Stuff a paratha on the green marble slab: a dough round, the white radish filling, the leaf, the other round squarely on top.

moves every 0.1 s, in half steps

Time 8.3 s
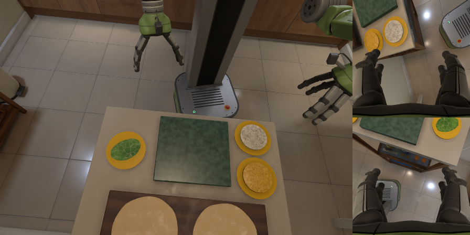C564 R489623361509588454403496474126t518426647i518574647m482574647r482426647e539591438 L607624328458590485535531589126t518574647i518426647m482426647r482574647e626599408

R500498502 L500498502
B501497498
B503488493
B507476485
B510464478
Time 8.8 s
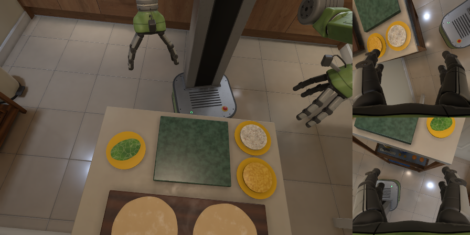C564 R482622362507588453403496477126t518426647i518574647m482574647r482426647e534591436 L599623325457589486537531587126t518574647i518426647m482426647r482574647e620598404

B513454471
B514446467
B515441464
B516439463
B516441464
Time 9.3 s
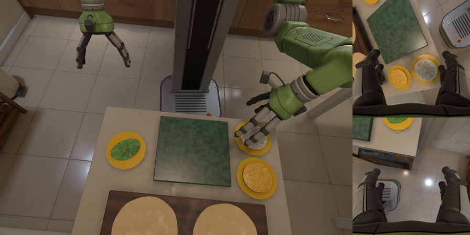C564 R440623361502588453401497490126t518426647i518574647m482574647r482426647e506591429 L552624310457590492548531582126t518574647i518426647m482426647r482574647e587598387

B514445466
B512451469
B511459474
B509470481
B505482489
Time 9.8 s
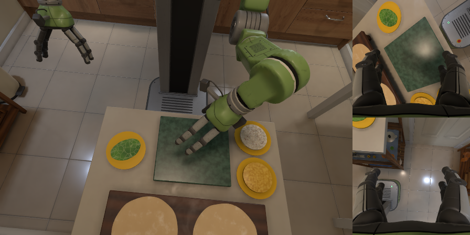C564 R411624364498588453400497499126t518426647i518574647m482574647r482426647e481591426 L517623303456590496556530577126t518574647i518426647m482426647r482574647e557599376

hold
hold
hold
hold
hold
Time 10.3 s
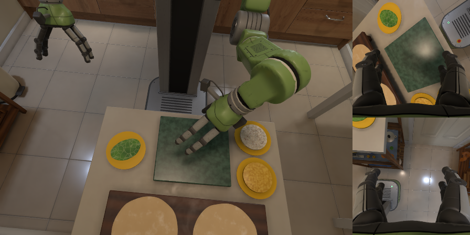C564 R412623365497588453400496499126t518426647i518574647m482574647r482426647e480591426 L519623303456589496556531577126t518574647i518426647m482426647r482574647e556598375

R491504500
hold
hold
hold
hold
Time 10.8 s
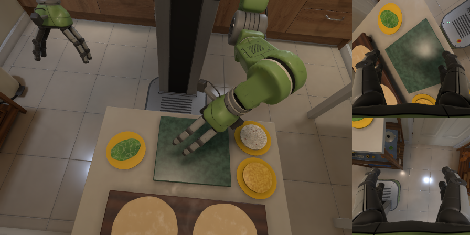C564 R411623365497588453400496499126t518426647i518574647m482574647r482426647e479591426 L517623303456590496556531577126t518574647i518426647m482426647r482574647e555598375

hold
Re497506499
Re494520497 Le499500498
Re491528496 Le500496500
hold
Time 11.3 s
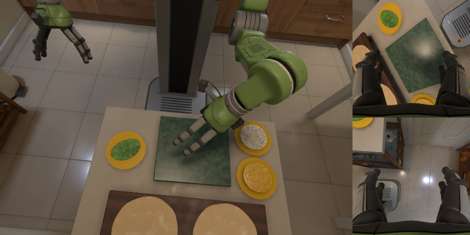C564 R411623365497588453400496499126t518426647i518574647m482574647r482426647e478595425 L517623303456590496556531577126t518574647i518426647m482426647r482574647e555598375

R509498491501496502500t500505500i500495500m500495500r500505500 L506500503495510498500t500494500i500506500m500506500r500494500
R524498472500490504500t500511500i500489500m500489500r500511500 L518500500484526495500t500489500i500511500m500511500r500489500
R543500448501482511500t500512500i500489500m500489500r500511500 L532502497472548490500t500488500i500512500m500512500r500488500
R501498502500500500500t500510500i500489500m500489500r500511500 L501498502500500500500t500491500i500511500m500511500r500489500
Rt500507500i500489500m500489500r500511500 Lt500493500i500511500m500511500r500489500
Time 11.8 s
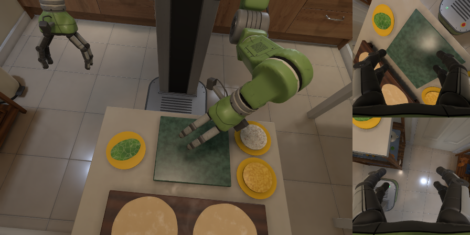C564 R416623358497589454401492492104t518440647i518560647m482560647r482440647e477596428 L521624302459591494571536560104t518560647i518440647m482440647r482560647e556598376

Rt500505500i500489500m500489500r500511500 Lt500495500i500511500m500511500r500489500
R477498533499510494500t500505500i500489500m500489500r500511500 L482498505514472506500t500495500i500511500m500511500r500489500
Rt500506500i500489500m500489500r500511500 Lt500494500i500511500m500511500r500489500
Rt500507500i500489500m500489500r500511500 Lt500493500i500504500m500504500r500496500
Rt500508500i500489500m500489500r500511500 Lt500492500i500504500m500504500r500496500
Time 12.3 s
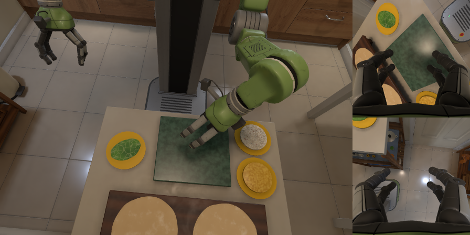C564 R413623362497588453400495496078t518449647i518544647m482544647r482456647e478595426 L519624303457590495562534571081t518551647i518454647m482454647r482546647e556598376

Rt500508500i500489500m500489500r500511500 Lt500491500i500503500m500503500r500497500
Rt500509500i500488500m500488500r500512500 Lt500498500i500510499m500510499r500490499
Rt500509500i500495500m500495500r500505500 Lt500503500i500500499m500500499r500500499
Rt500509500i500494500m500494500r500506500 Lt500499500i500500499m500500499r500500499
Rt500512500 Lt500493500i500507500m500507500r500493500
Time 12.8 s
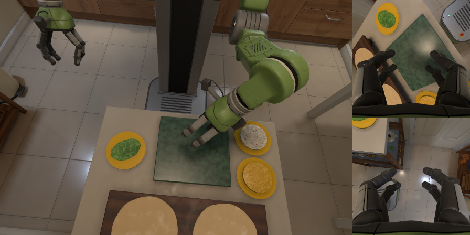C564 R413623362497588453400495496053t518463647i518532647m482532647r482468647e478595426 L519624303457590495562534571073t518547647i518458646m482458646r482542646e556598376

Rt500505499i500489498m500489498r500511498 Lt500480498i500527496m500527496r500473496
Ri500498499m500498499r500502499 Lt500499500i500499501m500499501r500501501
R500500496t500503500 L504498503499504498500t500504500i500491501m500491501r500509501
R496500475499494503500 L513500502491518496500
R490498451501486506500 L523502501480536492500t500503500
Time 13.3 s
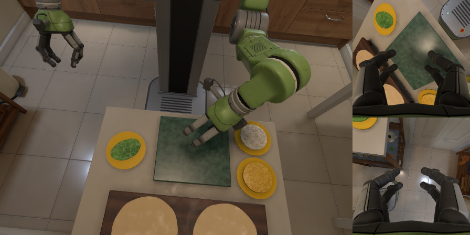C564 R413623358497588453400493493043t518470647i518529646m482529646r482471646e476596426 L521624303458591494569535563068t518543647i518459647m482459647r482541647e556598376

R484498423501480511500t500501500 L536502499468558487500
R482498401500476513500 L546504498462574479500
R485498390501472515500 L551504498458582477500
R493498388501470515500 L551504498460584476500
R505496389499470516500e449506437 L553506497464586474500
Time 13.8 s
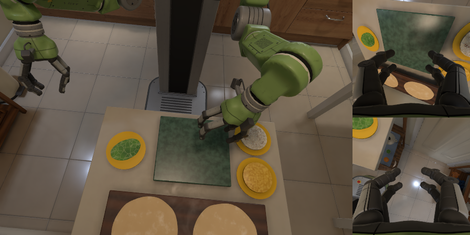C564 R409623331498589455406482470042t518470647i518529646m482529646r482471646e459597415 L533625302469594488595530492070t518543647i518457647m482457647r482543647e558597379

R520496392499470516500e459506436 L554506499465586473500
R535498395500468518500 L554504499467586472500
R550498401500468518500 L554504499469586471500
R563498410501468515500 L554504499472584467500
R574496418501468515500 L554506499473584467500
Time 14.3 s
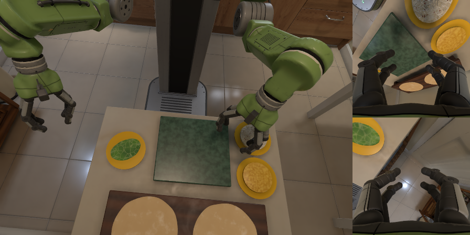C564 R421623305497590456422470445043t518470647i518529646m482529646r482471646e453597399 L547627300482596480563495422070t518543647i518457647m482457647r482543647e560596384

R585498426501470515500 L554506499477586465500
R592498434500472513500 L552506500479586464500
R594498437500472513500 L552504500480584463500
R592498438500472513500 L552506500482584462500
R592498438500472513500 L552506500486584460500
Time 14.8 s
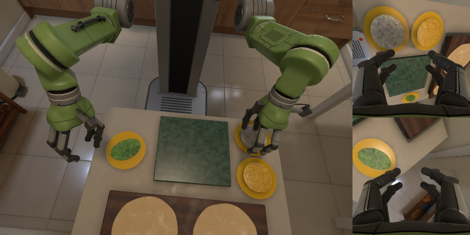C564 R445623287497590457443462427043t518470647i518529646m482529646r482471646e457595387 L561629299495596471486471405070t518543647i518457647m482457647r482543647e561596389

R594498437500472513500 L552510500489582458500
R594496437500472513500 L550512501491582457500
R592498438502472512500 L549514499493582456500
R592498438501472511500 L547518500495580455500
R592502438499472512500 L544518502497574456500
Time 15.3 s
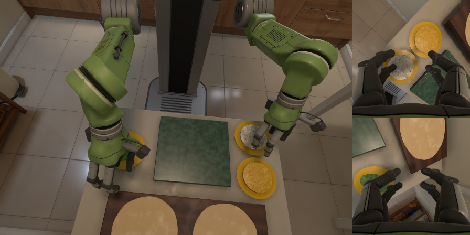C564 R469623270497590457469459415043t518470647i518529646m482529646r482471646e465589372 L575633299508593464418486445070t518543647i518457647m482457647r482543647e562597394

R590510439499472512500 L535516502499560464500
R585518442501472511500 L525510500499542473500
R568522453501478511500 L513504502500522487500
R547520469499484507500 L504500503
R522510486
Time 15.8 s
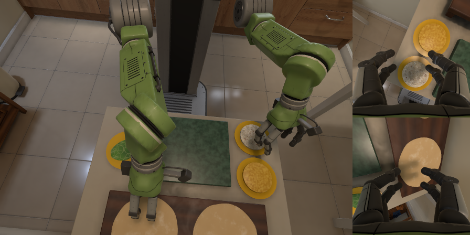C564 R487628257496591458490458410043t518470647i518529646m482529646r482471646e474581359 L580635298513591461405500468070t518543647i518457647m482457647r482543647e562597397

hold
R497498504
hold
R497498504500500500500
hold
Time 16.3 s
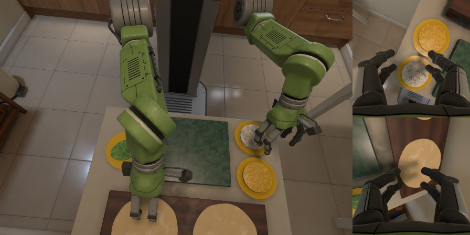C564 R487628257497590458490457410043t518470647i518529646m482529646r482471646e474581359 L580635298513591461405500468070t518543647i518457647m482457647r482543647e562597397

R499512503
R499532507
R498548513501500502500
R499558514
R500552513499500503500
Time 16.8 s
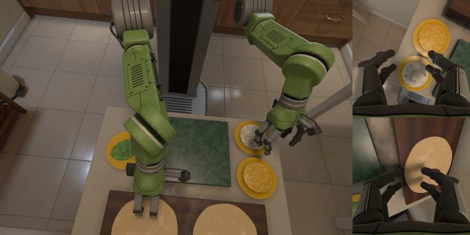C564 R487639259496591458490458410043t518470647i518529646m482529646r482471646e474583361 L580635298513591461405499468070t518543647i518457647m482457647r482543647e562597397

R498538510
R498524505
R497520504
R499512503
Ri500501501
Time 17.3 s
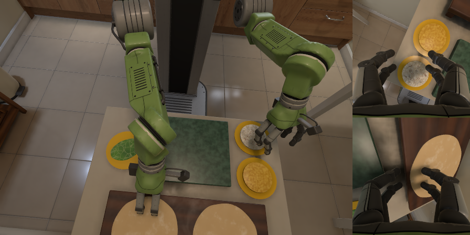C564 R487644260495590457490457410043t518470647i518529646m482529646r482471646e474585362 L580635299513591461405499468070t518543647i518457647m482457647r482543647e562597397

R499508503m500500501
Rm500500501
hold
R499508507
R499506516
R501506527i500500501
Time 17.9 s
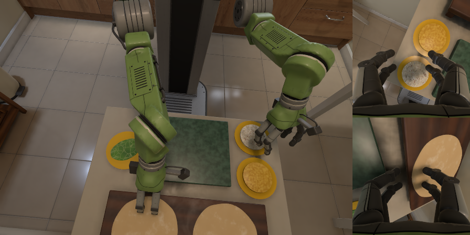C564 R487644261495590457490457410046t518470647i518532647m482532647r482471646e474586363 L580635298513591461405499468070t518543647i518457647m482457647r482543647e562597397

R503504537e499524528
R504504541i500496500m500496500e499524528 Le500494500
R503502535i500495500m500495500e498516522
R500502522i500494500m500494500e498506510
R499504512i500494499m500494499e501502502
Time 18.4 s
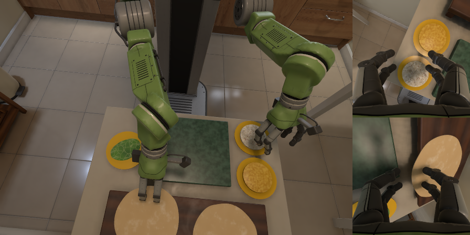C564 R488644268495590457490457410046t518470647i518532648m482532648r482471646e473591370 L580635299513591461405499468070t518543647i518457647m482457647r482543647e562597397

Ri500494499e501500497
hold
Ri500494499m500495499
R498502505500500500500m500495499
R499498503496500500500i500494499
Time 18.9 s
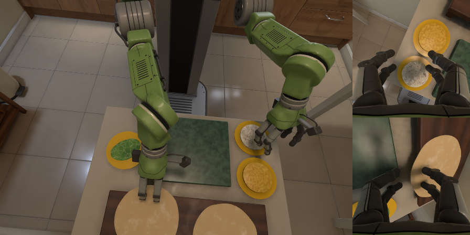C564 R488644268495590456490456411043t518470647i518530647m482529647r482471646e473591370 L580635298513591461405499468070t518543647i518457647m482457647r482543647e562597397

R498498496489500501500i500494499
R497500486485500501500t500501500i500494499m500496500
R497502481483500502500t500505500i500494500m500495500r500504501
R496502480483500502500
R497498486483500502500t500505500i500496501m500496500r500504500
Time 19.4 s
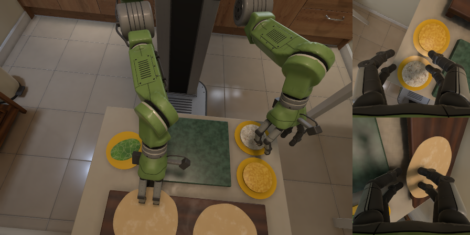C564 R488644263494583444491444418030t518475647i518521646m482522646r482474647e473594373 L580635298513591461405499468070t518543647i518457647m482457647r482543647e562597397

R498492496485500501500t500505500i500496501m500496501r500505500
R500484504485500501500t500505500i500496501m500496501r500506500
R500480509485500501500t500505500i500495500m500495500
R500484509488500502500t500505500i500494500m500494500r500505500
R498492510t500505500i500494500m500494500r500506500
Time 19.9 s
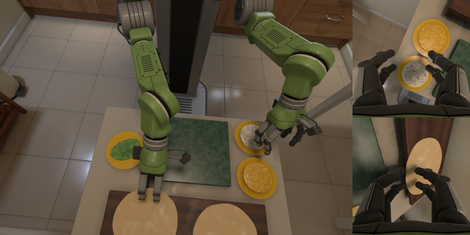C564 R488640264493576435492435425016t518482647i518514647m482516647r482481647e472597379 L580635298513591461405499468070t518543647i518457647m482457647r482543647e562597397

Rt500505500i500494500m500494500r500506500
R499498503t500505500i500494500m500494500r500506500
Rt500505500i500494500m500494500r500506500
Rt500505500i500494500m500494500r500506500
Rt500505500i500494500m500494500r500506500
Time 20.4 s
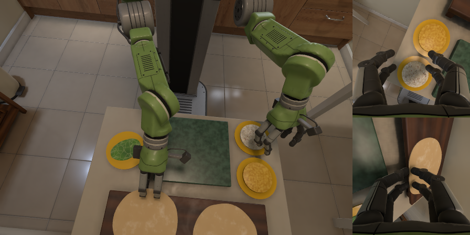C564 R488640264493576435492435425001t518490647i518507647m482508647r482489647e472598379 L580635298513591461405499468070t518543647i518457647m482457647r482543647e562597397

Rt500505500i500494500m500494500r500506500
R501488506t500506500i500494499m500494500r500506500
R500470509t500507499m500494499r500507499
R499452512t500503498i500495498r500509498
R499442512t500506498i500492497m500493497r500507497
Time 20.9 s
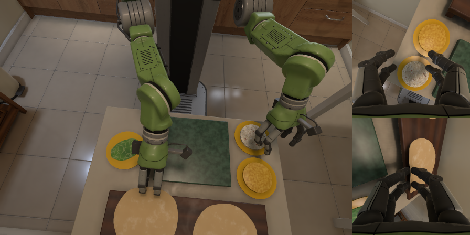C564 R488633266493576435492434425000t518490648i518506649m482507649r482491649e472597380 L580635298513591461405499468070t518543647i518457647m482457647r482543647e562597397

R501428511t500511495i500485493m500486493r500513494
R502412508t500515494i500480490m500479490r500519491
R512402505t500517492i500477488m500477488r500522489
R528404501
R553420497
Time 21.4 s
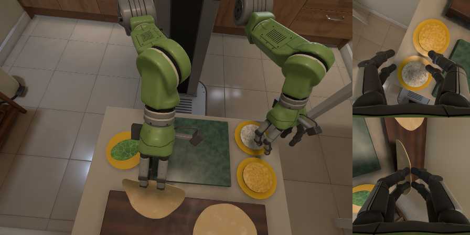C564 R492611267493575435492434425000t518491648i518506649m482506649r482491648e474592377 L580635298513591461405500468070t518543647i518457647m482457647r482543647e562597397

R578444493500498500500
R593464492500496500500
R597478492500496500500
R582500497
R557526509
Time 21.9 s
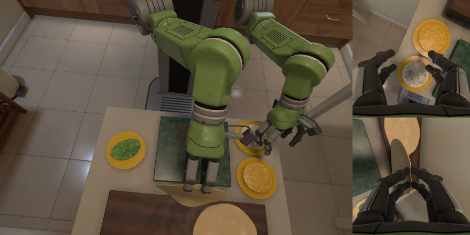C564 R515606265494576435494435425000t518491648i518506649m482506649r482491648e485585370 L580635298513591461405499468070t518543647i518457647m482457647r482543647e562597397

R529544516500498500500
R509546518
R500534513
R497516508
R497500504499500498500
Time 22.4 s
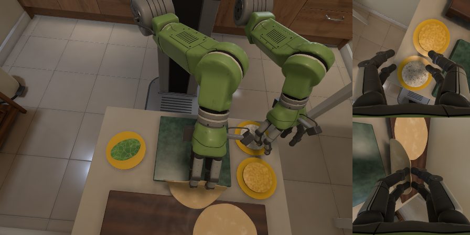C564 R517614267494576435494435425000t518491648i518506649m482506649r482491648e486588374 L580635298513591461405499468070t518543647i518457647m482457647r482543647e562597397

hold
hold
hold
hold
hold
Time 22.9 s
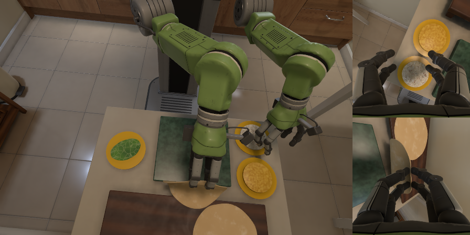C564 R517614267495576435494435425000t518491648i518506649m482506649r482491648e486588374 L580635298513591461405499468070t518543647i518457647m482457647r482543647e562597397

hold
hold
hold
hold
R500500522e499516512 Le501498497
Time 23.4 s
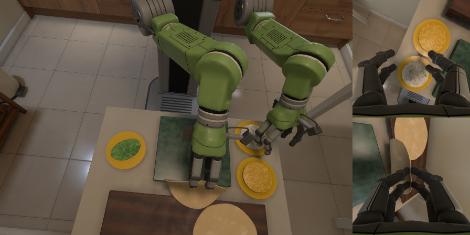C564 R517614268495576435494435425000t518491648i518506649m482506649r482491648e485588374 L580635298513591461405499468070t518543647i518457647m482457647r482543647e562597397

R503502544
R504506563
R504506572
R503514575
R504522572
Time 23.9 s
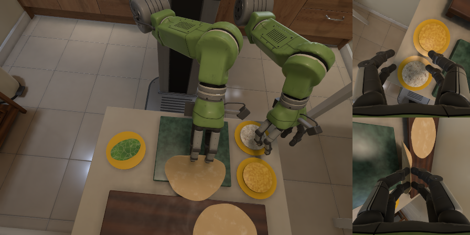C564 R519617285495575435494434425000t518491648i518506649m482506649r482491648e483595385 L580635299513591461405499468070t518543647i518457647m482457647r482543647e562596397

R505538570500500500500
R504554568
R503560566
R502560564
R503556562
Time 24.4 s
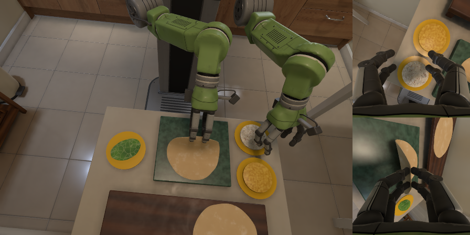C564 R520631302495575435494434425000t518491648i518506649m482506649r482491648e477602400 L580635298513591461405499468070t518543647i518457647m482457647r482543647e562596397

R502552555
R502546546
R503540539
R502536533
R501532527t500516492m500478488
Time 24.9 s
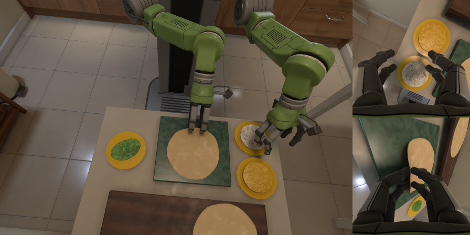C564 R521642312495575435494434425000t518491648i518506649m482506649r482491648e471605408 L580635298513591461405499468070t518543647i518457647m482457647r482543647e562596397

R499518516t500510494i500485491m500485491r500515492
R499504507t500500497i500500496m500500496r500502496
Rt500493498i500510498m500510498r500493498
Rt500492500i500511499m500511499r500491499
Rt500492500i500511500m500512500r500491500
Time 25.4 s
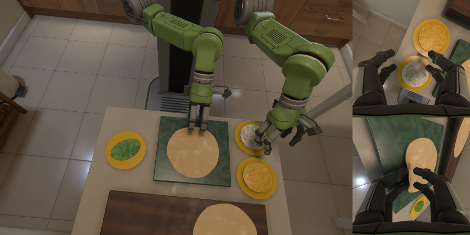C564 R521644314495575435494434425013t518485646i518514646m482514646r482485646e470606409 L580635298513591461405499468070t518543647i518457647m482457647r482543647e562596397

Rt500497500i500505500m500506500r500495500
R499500503t500499500m500501500r500499500
Ri500499500
Rt500504499i500493498m500493498r500507498
Rt500509497i500487496m500487496r500513496
Rt500510496i500486494m500486494r500514494
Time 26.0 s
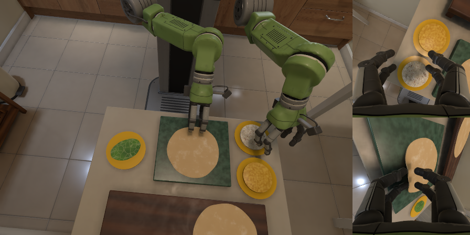C564 R521644314495576435494434425010t518486645i518512645m482512645r482488645e470606409 L580635298513591461405499468070t518543647i518457647m482457647r482543647e562596397

Rt500506498i500492497m500492497r500508497
Rt500501500i500499500m500499500r500501500
Rt500499502i500502502m500501502r500499502
R499498503t500498502i500503502m500502502r500498502
R497496504i500503502m500502501
Rm500502501
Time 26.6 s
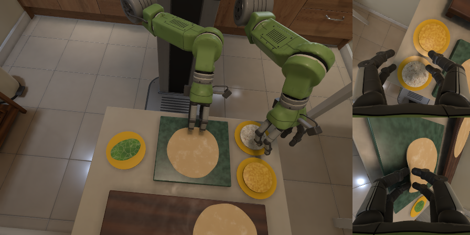C564 R521644314495576435494434425004t518489646i518509645m482509645r482491645e470606409 L580635298513591461405499468070t518543647i518457647m482457647r482543647e562596397

Rr500499501
Ri500501501r500498501
Rm500501501
hold
R500494513t500499500i500501500m500502500r500499500e495490507 L493508499502498499500e499492498
R502484533t500496501i500504501m500504501r500496501 L482526496504492500500
R502468546t500493501i500508501m500507501r500492501 L478540493504492500500
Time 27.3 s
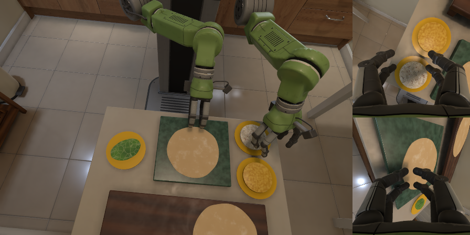C564 R521641318495575435494434425010t518487646i518512646m482513646r482487646e469604411 L578639298514592464406500465070t518543647i518457647m482457647r482543647e562595396

R502452551t500492501i500509501m500508501r500492501 L485548497503494501500
R494440539503498501500t500495500i500506500m500505500r500495500 L492542502
R478442518509496504500t500493500i500508500m500508500r500492500 L497536511
R458458493517494507500t500489500i500512500m500512500r500488500 L494524519
R438480472523490508500t500484500i500516500m500516500r500484500 L490510528
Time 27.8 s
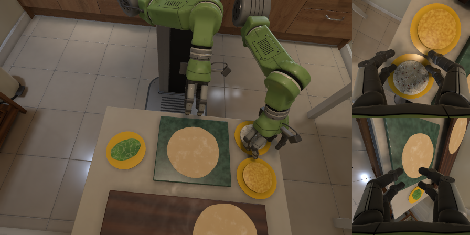C564 R515629323495580441499441419036t518473647i518526647m482526647r482474647e467602413 L576648300514592465407500463070t518543647i518457647m482457647r482543647e561598397

R424496459525488509500t500484500i500517500m500517500r500483500 L485500533
R419500454528486510500 L485498535
R418500455530484509500t500494500 L485498535
R420500456529482507500 L485500535
R420502456528482506500 L486500534
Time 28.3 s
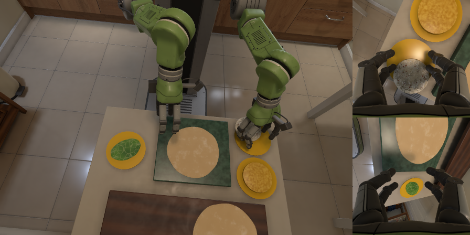C564 R494630311496593463516464408064t518460647i518540647m482540647r482460647e469599403 L572648308514592464407500463070t518543647i518457647m482457647r482543647e561599406

R420502456528480506500 L488500533
R420502456528478506500 L491500525
R420506459529478503500 L494500514
R419512461528478501500
R421518465527476499500
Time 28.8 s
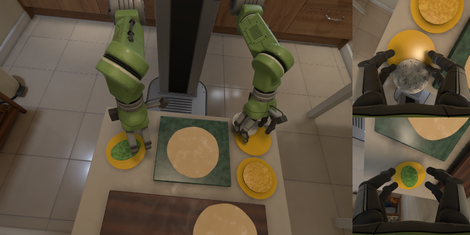C564 R473633300499599487536489407065t518460647i518540647m482540647r482460647e467592384 L570648312514592464407500463070t518543647i518457647m482457647r482543647e561599411

R430520474525478500500
R443516482520482499500 L501498502
R463510490511490499500
R485504497504496500500
hold
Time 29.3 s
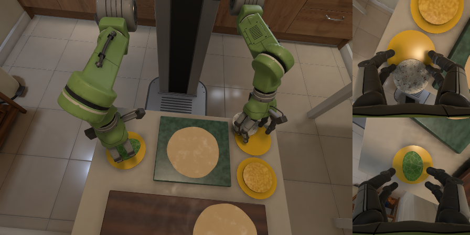C564 R463636297501600500546500411065t518460647i518540647m482540647r482460647e462587373 L570648312514592465407500463070t518543647i518457647m482457647r482543647e561598411

R502498504
hold
hold
L497500506t500503500i500497500m500497500r500503500
L495500512t500509500i500491500m500492500r500508500
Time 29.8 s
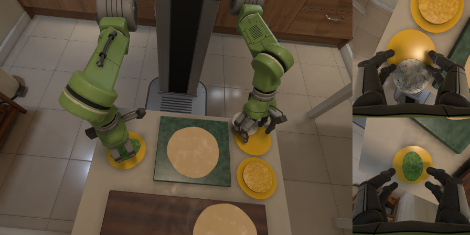C564 R463636297500600500546500411065t518460647i518540647m482540647r482460647e462587373 L570648313514592464407500463072t518544647i518456647m482456647r482544647e561598412

L494498514t500513500i500487500m500487500r500513500
L495498516
L492498520
L490500523
L491508521
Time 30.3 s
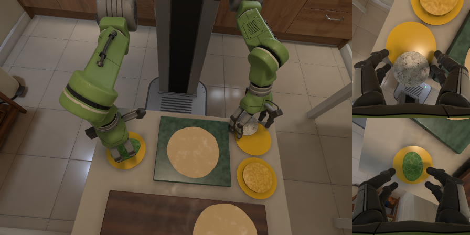C564 R463636297500600500546500411065t518460647i518540647m482540647r482460647e462587373 L568648317514592464407500463096t518556647i518444647m482444647r482556647e561598416

L496514514
L498510505
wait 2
Lt500496500i500502500m500502500r500498500
Lt500493500i500504500m500504500r500496500
Lt500494500
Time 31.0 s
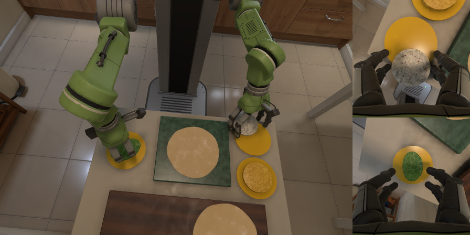C564 R463636297500600500546500411065t518460647i518540647m482540647r482460647e462587373 L568650318514592464407500463091t518553647i518446647m482445647r482555647e561598418

Lt500497500i500504500m500504500r500495500
Li500504500m500505500r500495500
Li500504500
Lt500499500i500504500m500505500r500495500
Lt500498500m500505500r500495500
Lt500497500m500505500r500495500
Lm500505500r500494500
Lt500501500i500503500m500504501r500496501
Lt500500499i500505500m500506501r500494501
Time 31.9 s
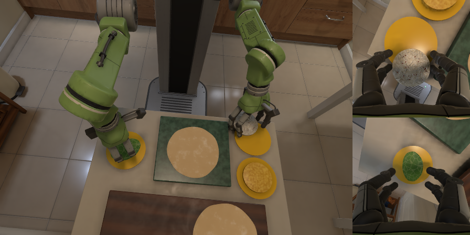C564 R463636297500600500546500411065t518460647i518540647m482540647r482460647e462587373 L568650318514592464407500463079t518548647i518453647m482448646r482552646e561599418

Lt500499500
Lt500499500m500506500
Lt500499500i500502500m500506500r500493500
hold
Lt500499500m500506500
Li500502500m500507500r500493500
Lt500499500
L499494503
L499490503t500499500m500507500r500492500
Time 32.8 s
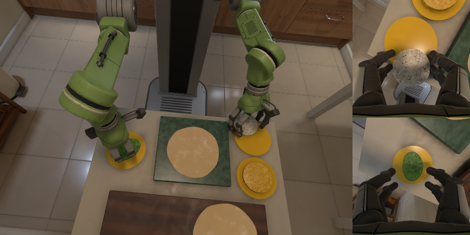C564 R463636297500600500546500411065t518460647i518540647m482540647r482460647e462587373 L568650318514592465407500463071t518546646i518459647m482449647r482552646e561598418

L501480502t500501500i500494500m500504500r500495500
L501472502m500505500r500494500
L499462503m500506500r500493500
L499460503m500508500
L499472503r500492500
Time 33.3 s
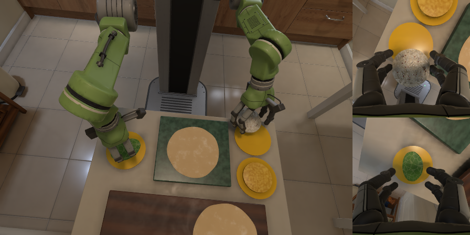C564 R463636297500600500546500411065t518460647i518540647m482540647r482460647e462587373 L568642319514592464407500463077t518547646i518454647m482448647r482551646e561597417

Lm500509500r500491500
Lm500510500r500490500
hold
Lm500511500r500489500
Lm500512500
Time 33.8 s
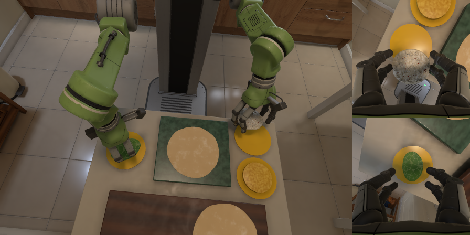C564 R463636297500600500546500411065t518460647i518540647m482540647r482460647e462587373 L568641318514592464407500463077t518547646i518453647m482450646r482550646e561597417

Lr500489501
L500498504m500512500r500488501
Lm500512500
Lm500512500r500488500
Lm500512499
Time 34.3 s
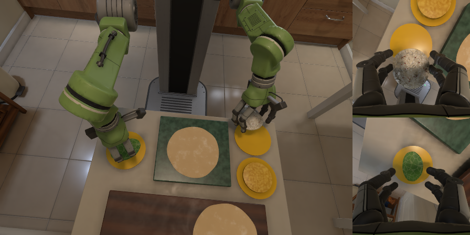C564 R463636297500600500546500411065t518460647i518540647m482540647r482460647e462587373 L568641319514592464407500463077t518547646i518453647m482452647r482548647e561597417

Lm500512499
Lm500512499
Lr500489499
hold
Lm500510500
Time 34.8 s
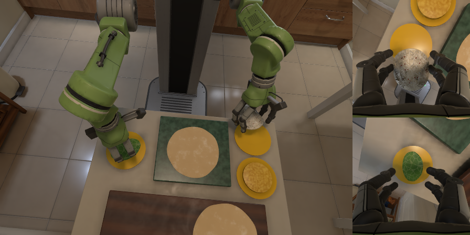C564 R463636297500600500546500411065t518460647i518540647m482540647r482460647e462587373 L568641319514592464407500463077t518547646i518453647m482454646r482546647e561597417

hold
hold
Lm500509500
L491494496500504500500r500491500
L470486486500512500500m500508501r500492500
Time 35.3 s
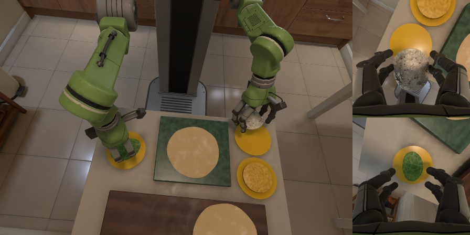C564 R463636297500600500546500411065t518460647i518540647m482540647r482460647e462587373 L567641318514592464407500464077t518547646i518453647m482454646r482546646e561597417

L448478473500520500500
L429476463500526500500
L417478458500530500500r500492500
L413484455500532500500
L410490454499532503500r500493500
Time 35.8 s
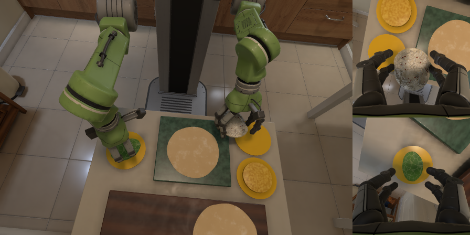C564 R463636297500600500546500411065t518460647i518540647m482540647r482460647e462587373 L549636308506592462401501487077t518547646i518453647m482453647r482546646e560596406

L410494454499532503500m500509499
L411498456498532501500
L411498456498532501500m500508499
L418502460501532502500r500493500
L427506464501530502500
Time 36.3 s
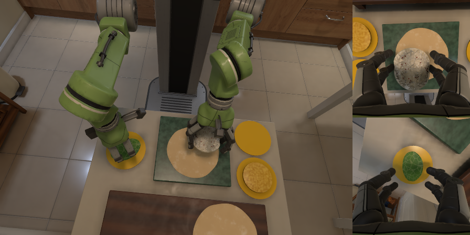C564 R463636297500600500546500411065t518460647i518540647m482540647r482460647e462587373 L525636296495593463401501515077t518547646i518453647m482454647r482546647e554594391

L446518474498526501500
L473532487498522501500r500493500
L492540497499516503500m500507500
L501534502
L504522503t500505500i500495500m500502500r500498500
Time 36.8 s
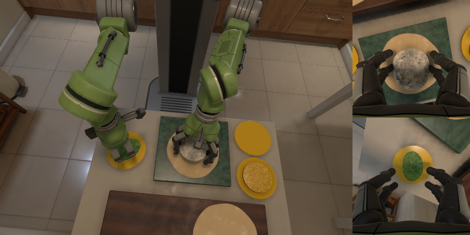C564 R463636297500600500546500411065t518460647i518540647m482540647r482460647e462587373 L517644293488593464405500532077t518547646i518453647m482453647r482547647e552595387

Lt500510500i500490500m500496501r500505501
Lt500509500m500495501r500506501
Lm500496501r500505501
L499498503m500496500r500504500
Lm500496499r500503499
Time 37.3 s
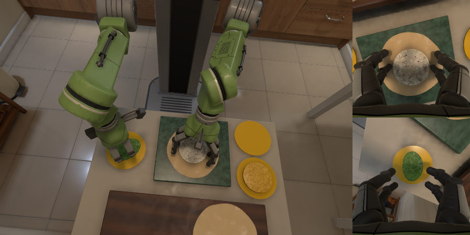C564 R463636297500600500546500411065t518460647i518540647m482540647r482460647e462587373 L517645293488592464405500532096t518556647i518444647m482447648r482555648e552595387

hold
hold
hold
hold
R502526499 L501476502
R504550498498502501500 L504454503
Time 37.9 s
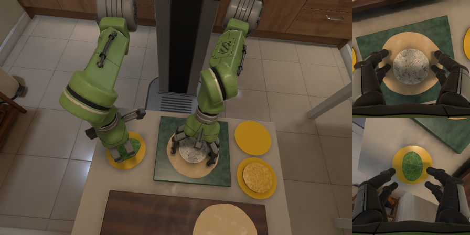C564 R463638297500600500546500411065t518460647i518540647m482540647r482460647e462588373 L517643293488592464405500532097t518556647i518444647m482444647r482556647e552595387

R504558500 L515438503
R503548501 L532436506
R503534501 L561446509497498499500
R501524502t500503500i500497500m500497500r500503500 L588462512496496500500
R501512502t500508500i500492500m500492500r500508500 L602472514496496502500
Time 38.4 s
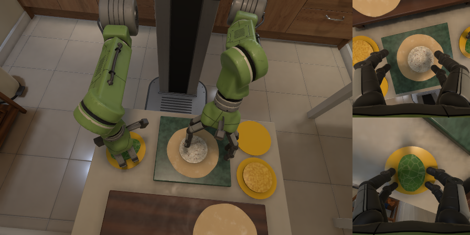C564 R464650296500600500545500411064t518460647i518540647m482540647r482460647e463591374 L529629294488592462405500530097t518556647i518444647m482444647r482556647e555593390

Rt500512500i500488500m500488500r500512500 L607474514498496501500
Rt500512500i500488500m500488500r500512500 L609474513497494499500
Rt500513500i500488500m500487500r500512500 L607474514496494500500
Rt500513500i500487500m500487500r500512500 L606474512496494500500
Rt500512500i500487500m500487500r500512500 L601476512
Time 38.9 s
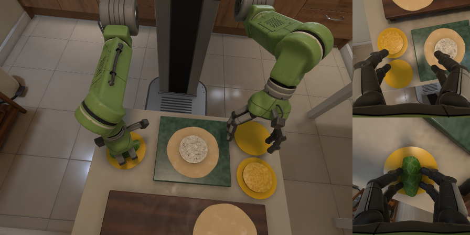C564 R464650296500600499545499411031t518478647i518525647m482523647r482475647e463591374 L557623297488590458404500526097t518556647i518444647m482444647r482556647e561592396

Rt500506500i500492500m500494500r500511500 L585478512497496499500
Rt500504500i500494500m500494500r500506500 L562484510
Rt500506498i500491497m500491497r500508497 L532492506
Rt500518492i500476489m500475488r500522489
R499502503t500524488i500468482m500467482r500531483
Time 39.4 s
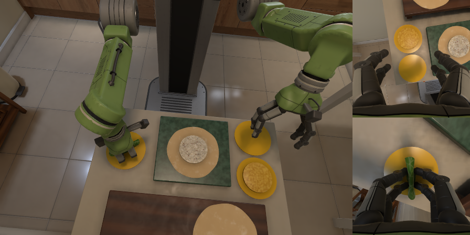C564 R464651296500600500545500411002t518491645i518509644m482508644r482490644e463591374 L571619299489589457403500525097t518556647i518444647m482444647r482556647e563591396

Rt500513494i500482491m500482491r500518492
Rt500505498i500493497m500492497r500508497
Rt500498501i500502501m500502501r500498501
Rt500497502i500504502m500503502r500496502
hold
Ri500503502m500503502
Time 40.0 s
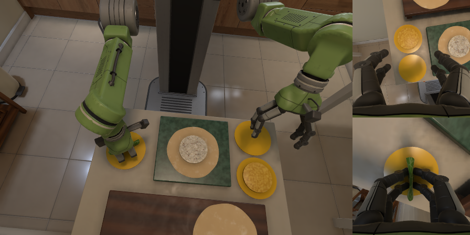C564 R464650296500600499545499411005t518490646i518511645m482510646r482488645e463591374 L571619299489590457403500525097t518556647i518444647m482444647r482556647e563591396

hold
hold
R499490503
R499478503e501500497
R501462502e501494493
R501452502e501490493
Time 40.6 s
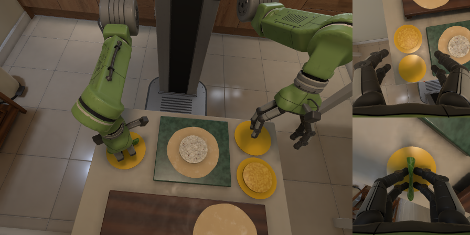C564 R464645296500600499545499411007t518490646i518512646m482511646r482487646e463591374 L571619298489590457403500525097t518556647i518444647m482444647r482556647e563591396

R501452502
R499462503
R498476501
hold
hold
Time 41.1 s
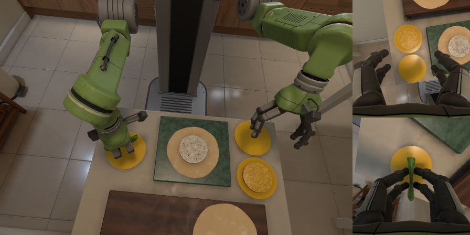C564 R464639296500600499545499411007t518490646i518512646m482511646r482487646e463589373 L571619299489590457403500525097t518556647i518444647m482444647r482556647e563591396

hold
R524496503
R554492503
R585490503
R605490501
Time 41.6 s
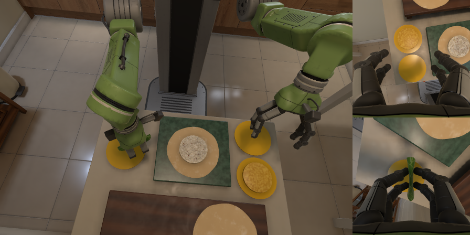C564 R477637296500600499545500411007t518490646i518512646m482511646r482487646e466588373 L571619299489590457403500525097t518556647i518444647m482444647r482556647e563591396

R614492501 L501498502
R615496503
R615498503
R614498501
R607498502e550484478 Le501498497
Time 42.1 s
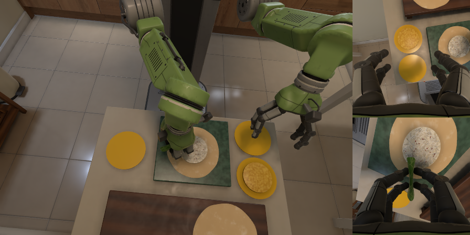C564 R507637296499600500545500411007t518490646i518512646m482511646r482487646e479583369 L571619298489590457403500525097t518556647i518444647m482444647r482556647e563591396

R597502503e548486479 Le501496497
R564518502
R530530502
R506534503
R496524502
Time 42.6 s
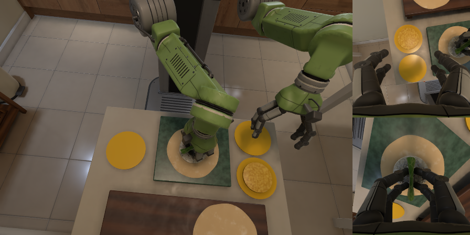C564 R519643296500600500545500411007t518490646i518512646m482511646r482487646e486582366 L571619298489590457403500525097t518556647i518444647m482444647r482556647e563591396

R496512502t500493501i500507501m500507501r500493501
Rt500480501i500519501m500520501r500481501
R499500503500500500500t500472500i500526500m500528500r500474501
Rt500477499i500522499r500478500
Rt500487499i500514499m500514499
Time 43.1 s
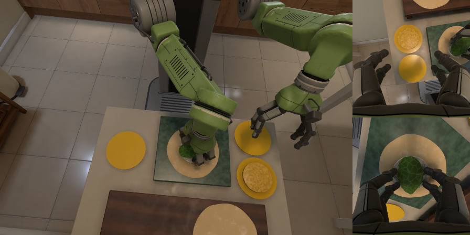C564 R519644296500600500545500411058t518462646i518536647m482537647r482463647e486583366 L571619299489590457403500525097t518556647i518444647m482444647r482556647e563591396

hold
hold
Rm500501500
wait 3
R498476501 L493500495499492503500t500493500i500505500m500506500r500494500
R496452502 L486500487501484506500t500487500i500510500m500511500r500489500
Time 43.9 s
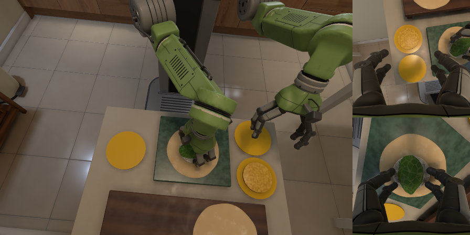C564 R519643296500600500545500411065t518460646i518540646m482540647r482460647e486582366 L571619298489589457403499523095t518555647i518444647m482445647r482555647e563591396

R490436503497506499500 L479502477504474512500t500487500i500511500m500512500r500488500
R481438508496514497500 L473502471505468513500i500511500m500512500r500488500
R471454509495524496500 L473504469503464514500i500512500m500512500r500488500
R461476512495532494500 L472502467503464514500t500498500i500512500m500512500r500488500
R456488512494536492500 L473504469504464516500t500496500i500512500m500511500r500489500
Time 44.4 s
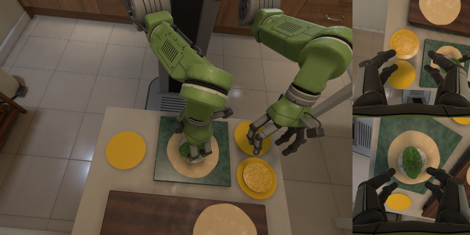C564 R514630297502600496530495405065t518459646i518540646m482540647r482460647e482581370 L565621290491590457401487494065t518542647i518461647m482463647r482537647e563591389

R455488513491536491500 L472502467504464516500t500493500i500505500m500505500r500495500
R455488513493536490500 L473504469503464514500t500489500i500505500m500504500r500496500
R455490513493536490500 L473502467501464515500t500491499i500513497m500513497r500487497
R456490512493536490500 L472502467501464515500t500499500i500503500m500502500r500498500
R456488514494536489500 L474502468503464514500t500498500
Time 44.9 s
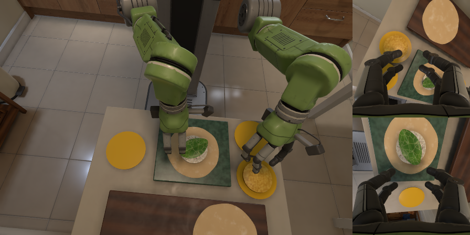C564 R502627300508599486497487401065t518459646i518540646m482540647r482460647e474586380 L558622281492590457411475462041t518531646i518474646m482475645r482525645e561591381

R455488513494536489500 L474502468503464514500
R455490513494536489500 L474504468501464515500
R455490513495536487500 L472504467502464517500
R456488512497536486500 L473504469502464517500
R456488512497536486500 L473502469501464515500
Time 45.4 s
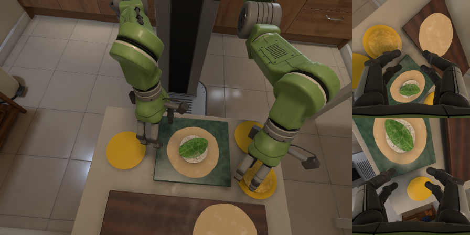C564 R491625302514597478463485408065t518459646i518540646m482540647r482460647e468588388 L551623272494591458433465435044t518530646i518470647m482470647r482530647e559589372

R457490513495536487500 L474504468503464514500
R456490514496534484500 L474506468503464514500
R457488513496534484500 L475508470501464515500
R455488513498534483500 L475512470501464515500
R456490512498534483500 L475514470501464515500
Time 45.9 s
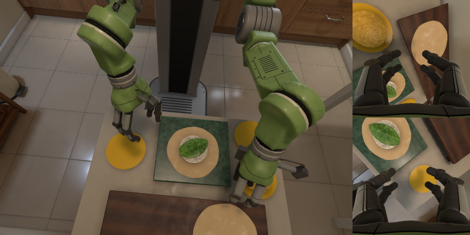C564 R479622305520593470434490425065t518459646i518540646m482540647r482460647e463589397 L544626263495591459463460416044t518530646i518470647m482470647r482530647e556586364

R456490512498534483500 L475514470500464513500
R457490513498532483500 L476514472500466513500
R465492511499526485500 L481510476499472512500
R475494509499520489500 L487508484500478509500
R487496505 L495502494
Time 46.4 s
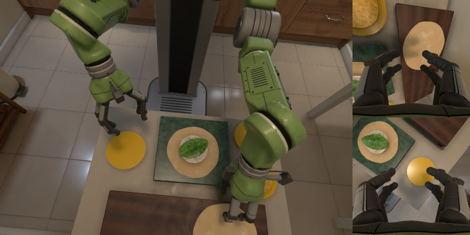C564 R470620307524590463416500445065t518459646i518540646m482540647r482460647e461590403 L539630256497591459491459409044t518530646i518470647m482470647r482530647e553584357

hold
R501498502500500500500 L501498502
hold
L501502502
L499516503
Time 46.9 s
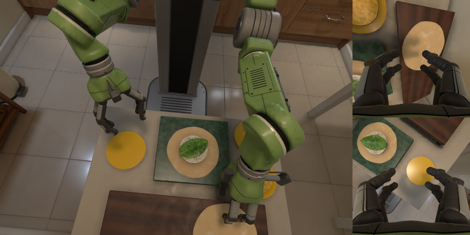C564 R469619307524590463416500446065t518459646i518540646m482540647r482460647e461590403 L539630256497591459493459409044t518530646i518470647m482470647r482530647e552584357

L499532503
L499546503498500501500
L499550503
L501542502
L501528502
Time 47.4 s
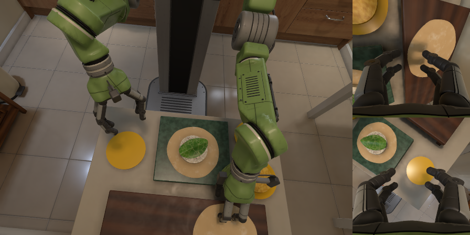C564 R469619307524590463416500446065t518459646i518540646m482540647r482460647e461590403 L538641256497591459493458409044t518530646i518470647m482470647r482530647e552587358

L501518502
L500516504
L501508511
L501504520501500502500
L502502530
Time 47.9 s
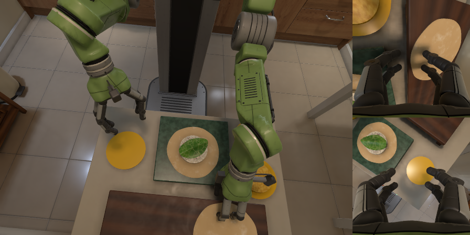C564 R469619307524590463416500446065t518459646i518540646m482540647r482460647e461590403 L539644257496591458493458410045t518531647i518470647m482470647r482532647e553589360

R501498502 L503502539
L502502538r500498500
L502502530t500498500
Lr500497500
hold
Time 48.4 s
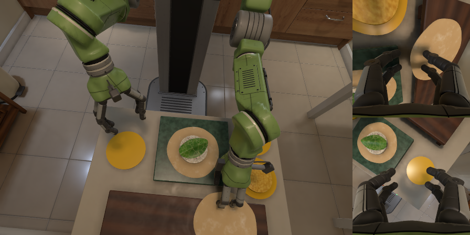C564 R469619307524590463416500446065t518459646i518540646m482540647r482460647e461590403 L539644264496591458493458410045t518531647i518470647m482470647r482532647e554592367

Lt500497500r500497499
Lr500497499
Lr500497499
L499500503497500499500
L500496500491500500500
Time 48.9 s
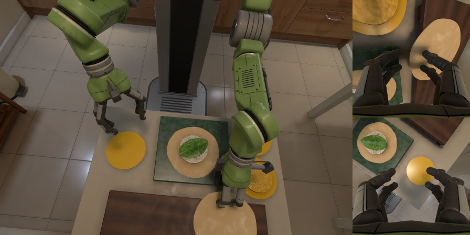C564 R469619307524590463416500446065t518459646i518540646m482540647r482460647e461590403 L539644264497590456493456410043t518530647i518470647m482470647r482529646e554592367

L500496491488500502500r500499500
L500498482485500501500t500496500i500503500m500503500r500498501
L500500478483500502500t500494500i500505500m500505500r500496501
L499500480483500502500i500505500
L500494491482500500500t500494500i500505500m500505500r500495500
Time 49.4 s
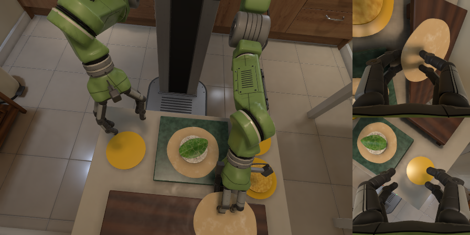C564 R469619307524590463416500446065t518459646i518540646m482540647r482460647e461590403 L539644258495583445494444417033t518523647i518475647m482474646r482525647e554595369

L499486503482500500500t500495500i500505500m500505500r500494500
L500482509480500501500t500495500i500505500m500505500r500494500
L500482509483500502500t500495500i500505500m500505500r500494500
L500488509489500501500t500495500i500505500m500505500r500494500
L501494506t500495500i500506500m500505500r500494500
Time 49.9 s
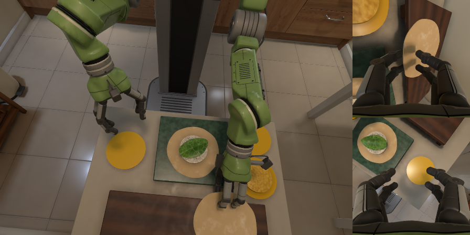C564 R469619307524590463416500446065t518459646i518540646m482540647r482460647e461590403 L539640260495575434494434425018t518515647i518482647m482481647r482517647e555599377

L500500504t500495500i500506500m500505500r500494500
Lt500495500i500506500m500505500r500494500
Lt500495500i500506500m500505500r500494500
L502498504t500495500i500506500m500505500r500494500
Lt500495500i500506500m500505500r500494500
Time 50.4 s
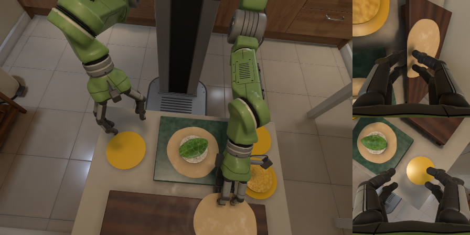C564 R469619307524590463416500446065t518459646i518540646m482540647r482460647e461590403 L539640260495575434494434425002t518508647i518490647m482488647r482509647e555599377

L502494504t500495500i500506500m500505500r500494500
L501478506t500494500i500506500m500505500r500494500
L501460511t500493499i500508499m500505500r500493499
L500444513t500497498i500504498m500507499
L500432513t500497498m500508499
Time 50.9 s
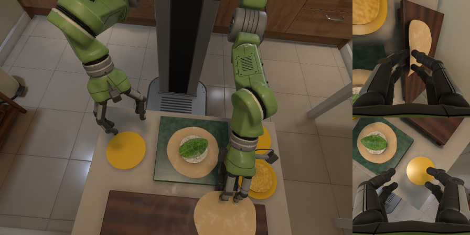C564 R469619307524590463416500446065t518459646i518540646m482540647r482460647e461590403 L539632262495575434494434425001t518507648i518491649m482490648r482506649e555598378

L500412509t500493497i500509497m500506498r500493497
L495400507t500488495i500515494m500512494r500486493
L475398504t500484493i500521490m500518490r500480489
L449410502t500483492i500523489m500520489r500478488
L420436499
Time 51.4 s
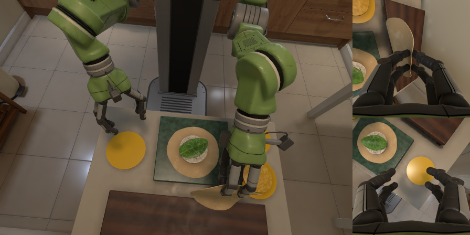C564 R469619307524590463416500446065t518459646i518540646m482540647r482460647e461590403 L532608263495575434494434425000t518506648i518491648m482491648r482505648e553592374

L406466497
L419502504m500520490
L443530512
L473546517
L491548518
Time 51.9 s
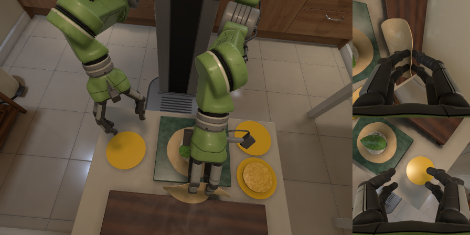C564 R469619307524590463416500446065t518459646i518540646m482540647r482460647e461590403 L516613264495575434494434425000t518506648i518491648m482491648r482505648e546591373

L502530512
hold
hold
L501498502
hold
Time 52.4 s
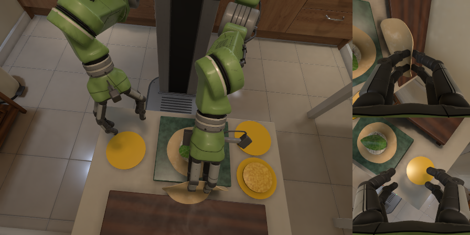C564 R469619307524590463416500446065t518459646i518540646m482540647r482460647e461590403 L516615265495575434494434425000t518506648i518491648m482491648r482505648e546593375

hold
hold
hold
hold
hold
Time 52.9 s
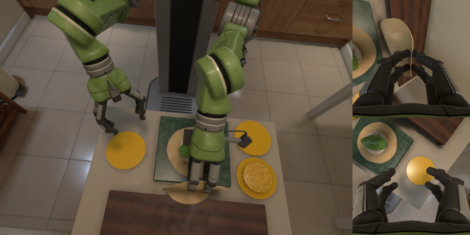C564 R469619307524590463416500446065t518459646i518540646m482540647r482460647e461590403 L516615265495575434494434425000t518506648i518491648m482491648r482505648e547593375

hold
hold
L502500521
L504500543
L506502563
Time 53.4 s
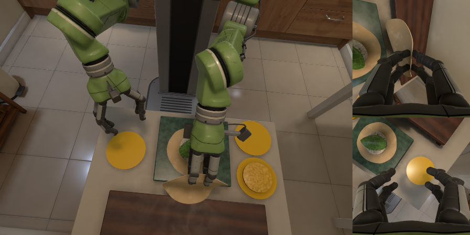C564 R469619307524590463416500446065t518459646i518540646m482540647r482460647e461590403 L517615271495575434494434425000t518506648i518491648m482491648r482505648e547595378

L506504571
L506506576
L505512574502498499500
L506526571
L507542569
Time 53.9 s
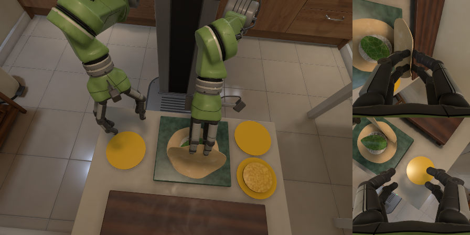C564 R469619307524590463416500446065t518459646i518540646m482540647r482460647e461590403 L518620290495575434495434425000t518506648i518491648m482491648r482505648e552600394

L506554567
L505558565
L503556562
L505552556
L505546547
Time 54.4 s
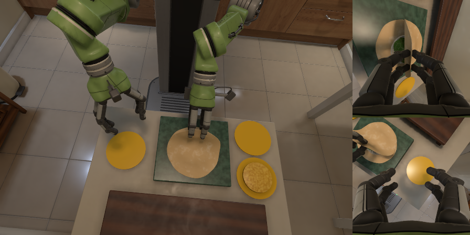C564 R469619307524590463416500446065t518459646i518540646m482540647r482460647e461590403 L519634306496575435495434425000t518506648i518491648m482491648r482505648e560604410

L503540539
L502536533
L502530526
L502520517
hold
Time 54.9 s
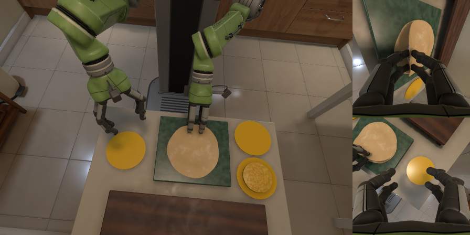C564 R469619307524590463416500446065t518459646i518540646m482540647r482460647e461590403 L520642312496575435495434425000t518506648i518491648m482491648r482505648e565605417

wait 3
Lt500486493i500520490m500518491r500482490
Lt500496496i500509495m500508495r500493495
Lt500507498i500497498m500496498r500507498
Lt500510499i500492499m500492499r500511499
Lt500510499i500490499m500491500r500512499
Lt500506500i500493500m500494501r500508500
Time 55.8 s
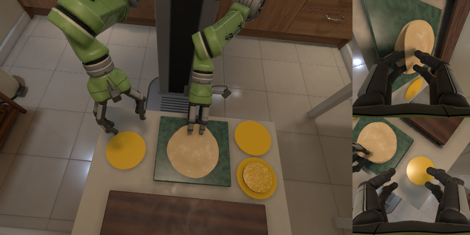C564 R469619307524590463416500446065t518459646i518540646m482540647r482460647e461590403 L520642312495576435495434425013t518515647i518486647m482485646r482514646e565605417

Lt500502500r500503500
hold
L502494512
L503484532
L505468547
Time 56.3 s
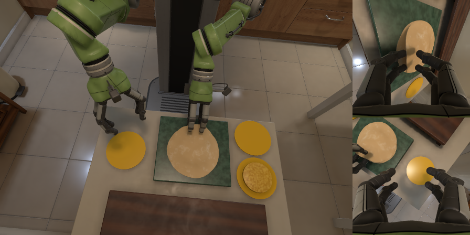C564 R469619307524590463416500446065t518459646i518540646m482540647r482460647e461590403 L520640315496576435495434425018t518517647i518483646m482483647r482517646e566604418

L503450553
L512440541t500506500i500494500m500494500r500506500
L526438520504500500500t500511500i500488500m500489500r500512500
L550448492509500500500t500516500i500484500m500484500r500517500
L575466467511500499500t500516500i500484500m500484500r500517500
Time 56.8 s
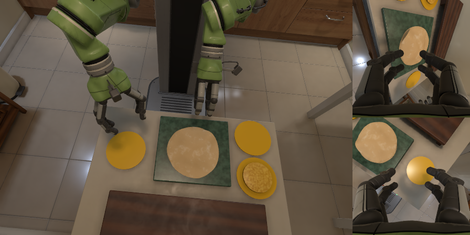C564 R469619307524590463416500446065t518459646i518540646m482540647r482460647e461590403 L526627322495577437494437423038t518527647i518473646m482474647r482527646e569601423

L594480455512500498500
L598484451512500498500r500506500
L598482451513498500500i500497500
L598482451512498498500
L599484452514500497500m500499500
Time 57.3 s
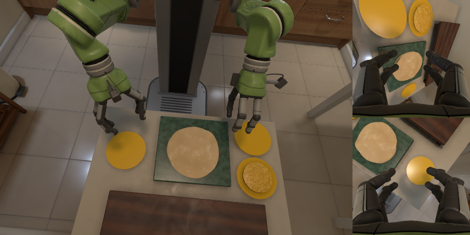C564 R469619307524590463416500446065t518459646i518540646m482540647r482460647e461590403 L551622309495584446494446416059t518538647i518463646m482463647r482538646e561599413

L599484452514500497500
L589484458512498498500
L569488468510498497500
L544492481
L519494492
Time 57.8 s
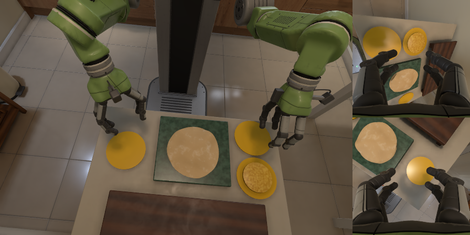C564 R469619307524590463416500446065t518459646i518540646m482540647r482460647e461590403 L571620299496589455494455411060t518538647i518462646m482462647r482538646e563596396

L503496501
hold
L499500503500500500500
hold
hold
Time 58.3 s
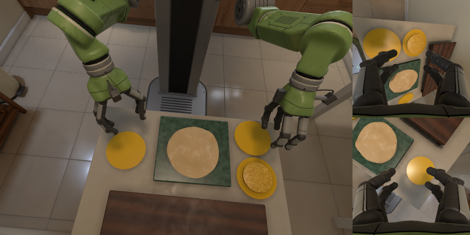C564 R469619307524590463416500446065t518459646i518540646m482540647r482460647e461590403 L572619299497589455494455411060t518538647i518462646m482462647r482538646e563596396

hold
L499498503
hold
hold
hold
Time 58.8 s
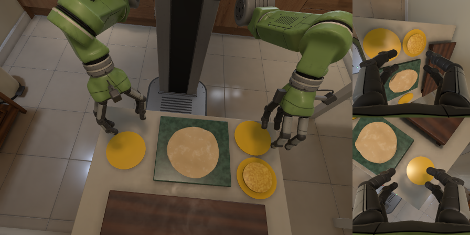C564 R469619307524590463416500446065t518459646i518540646m482540647r482460647e461590403 L572619299497589455494455411060t518538647i518462646m482462647r482538646e563596396

hold
hold
hold
hold
hold
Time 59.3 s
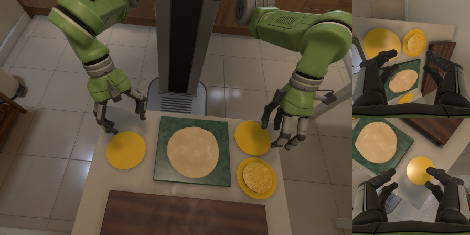C564 R469619307524590463416500446065t518459646i518540646m482540647r482460647e461590403 L572619299497589455494455411060t518538647i518462646m482462647r482538646e563596396

done
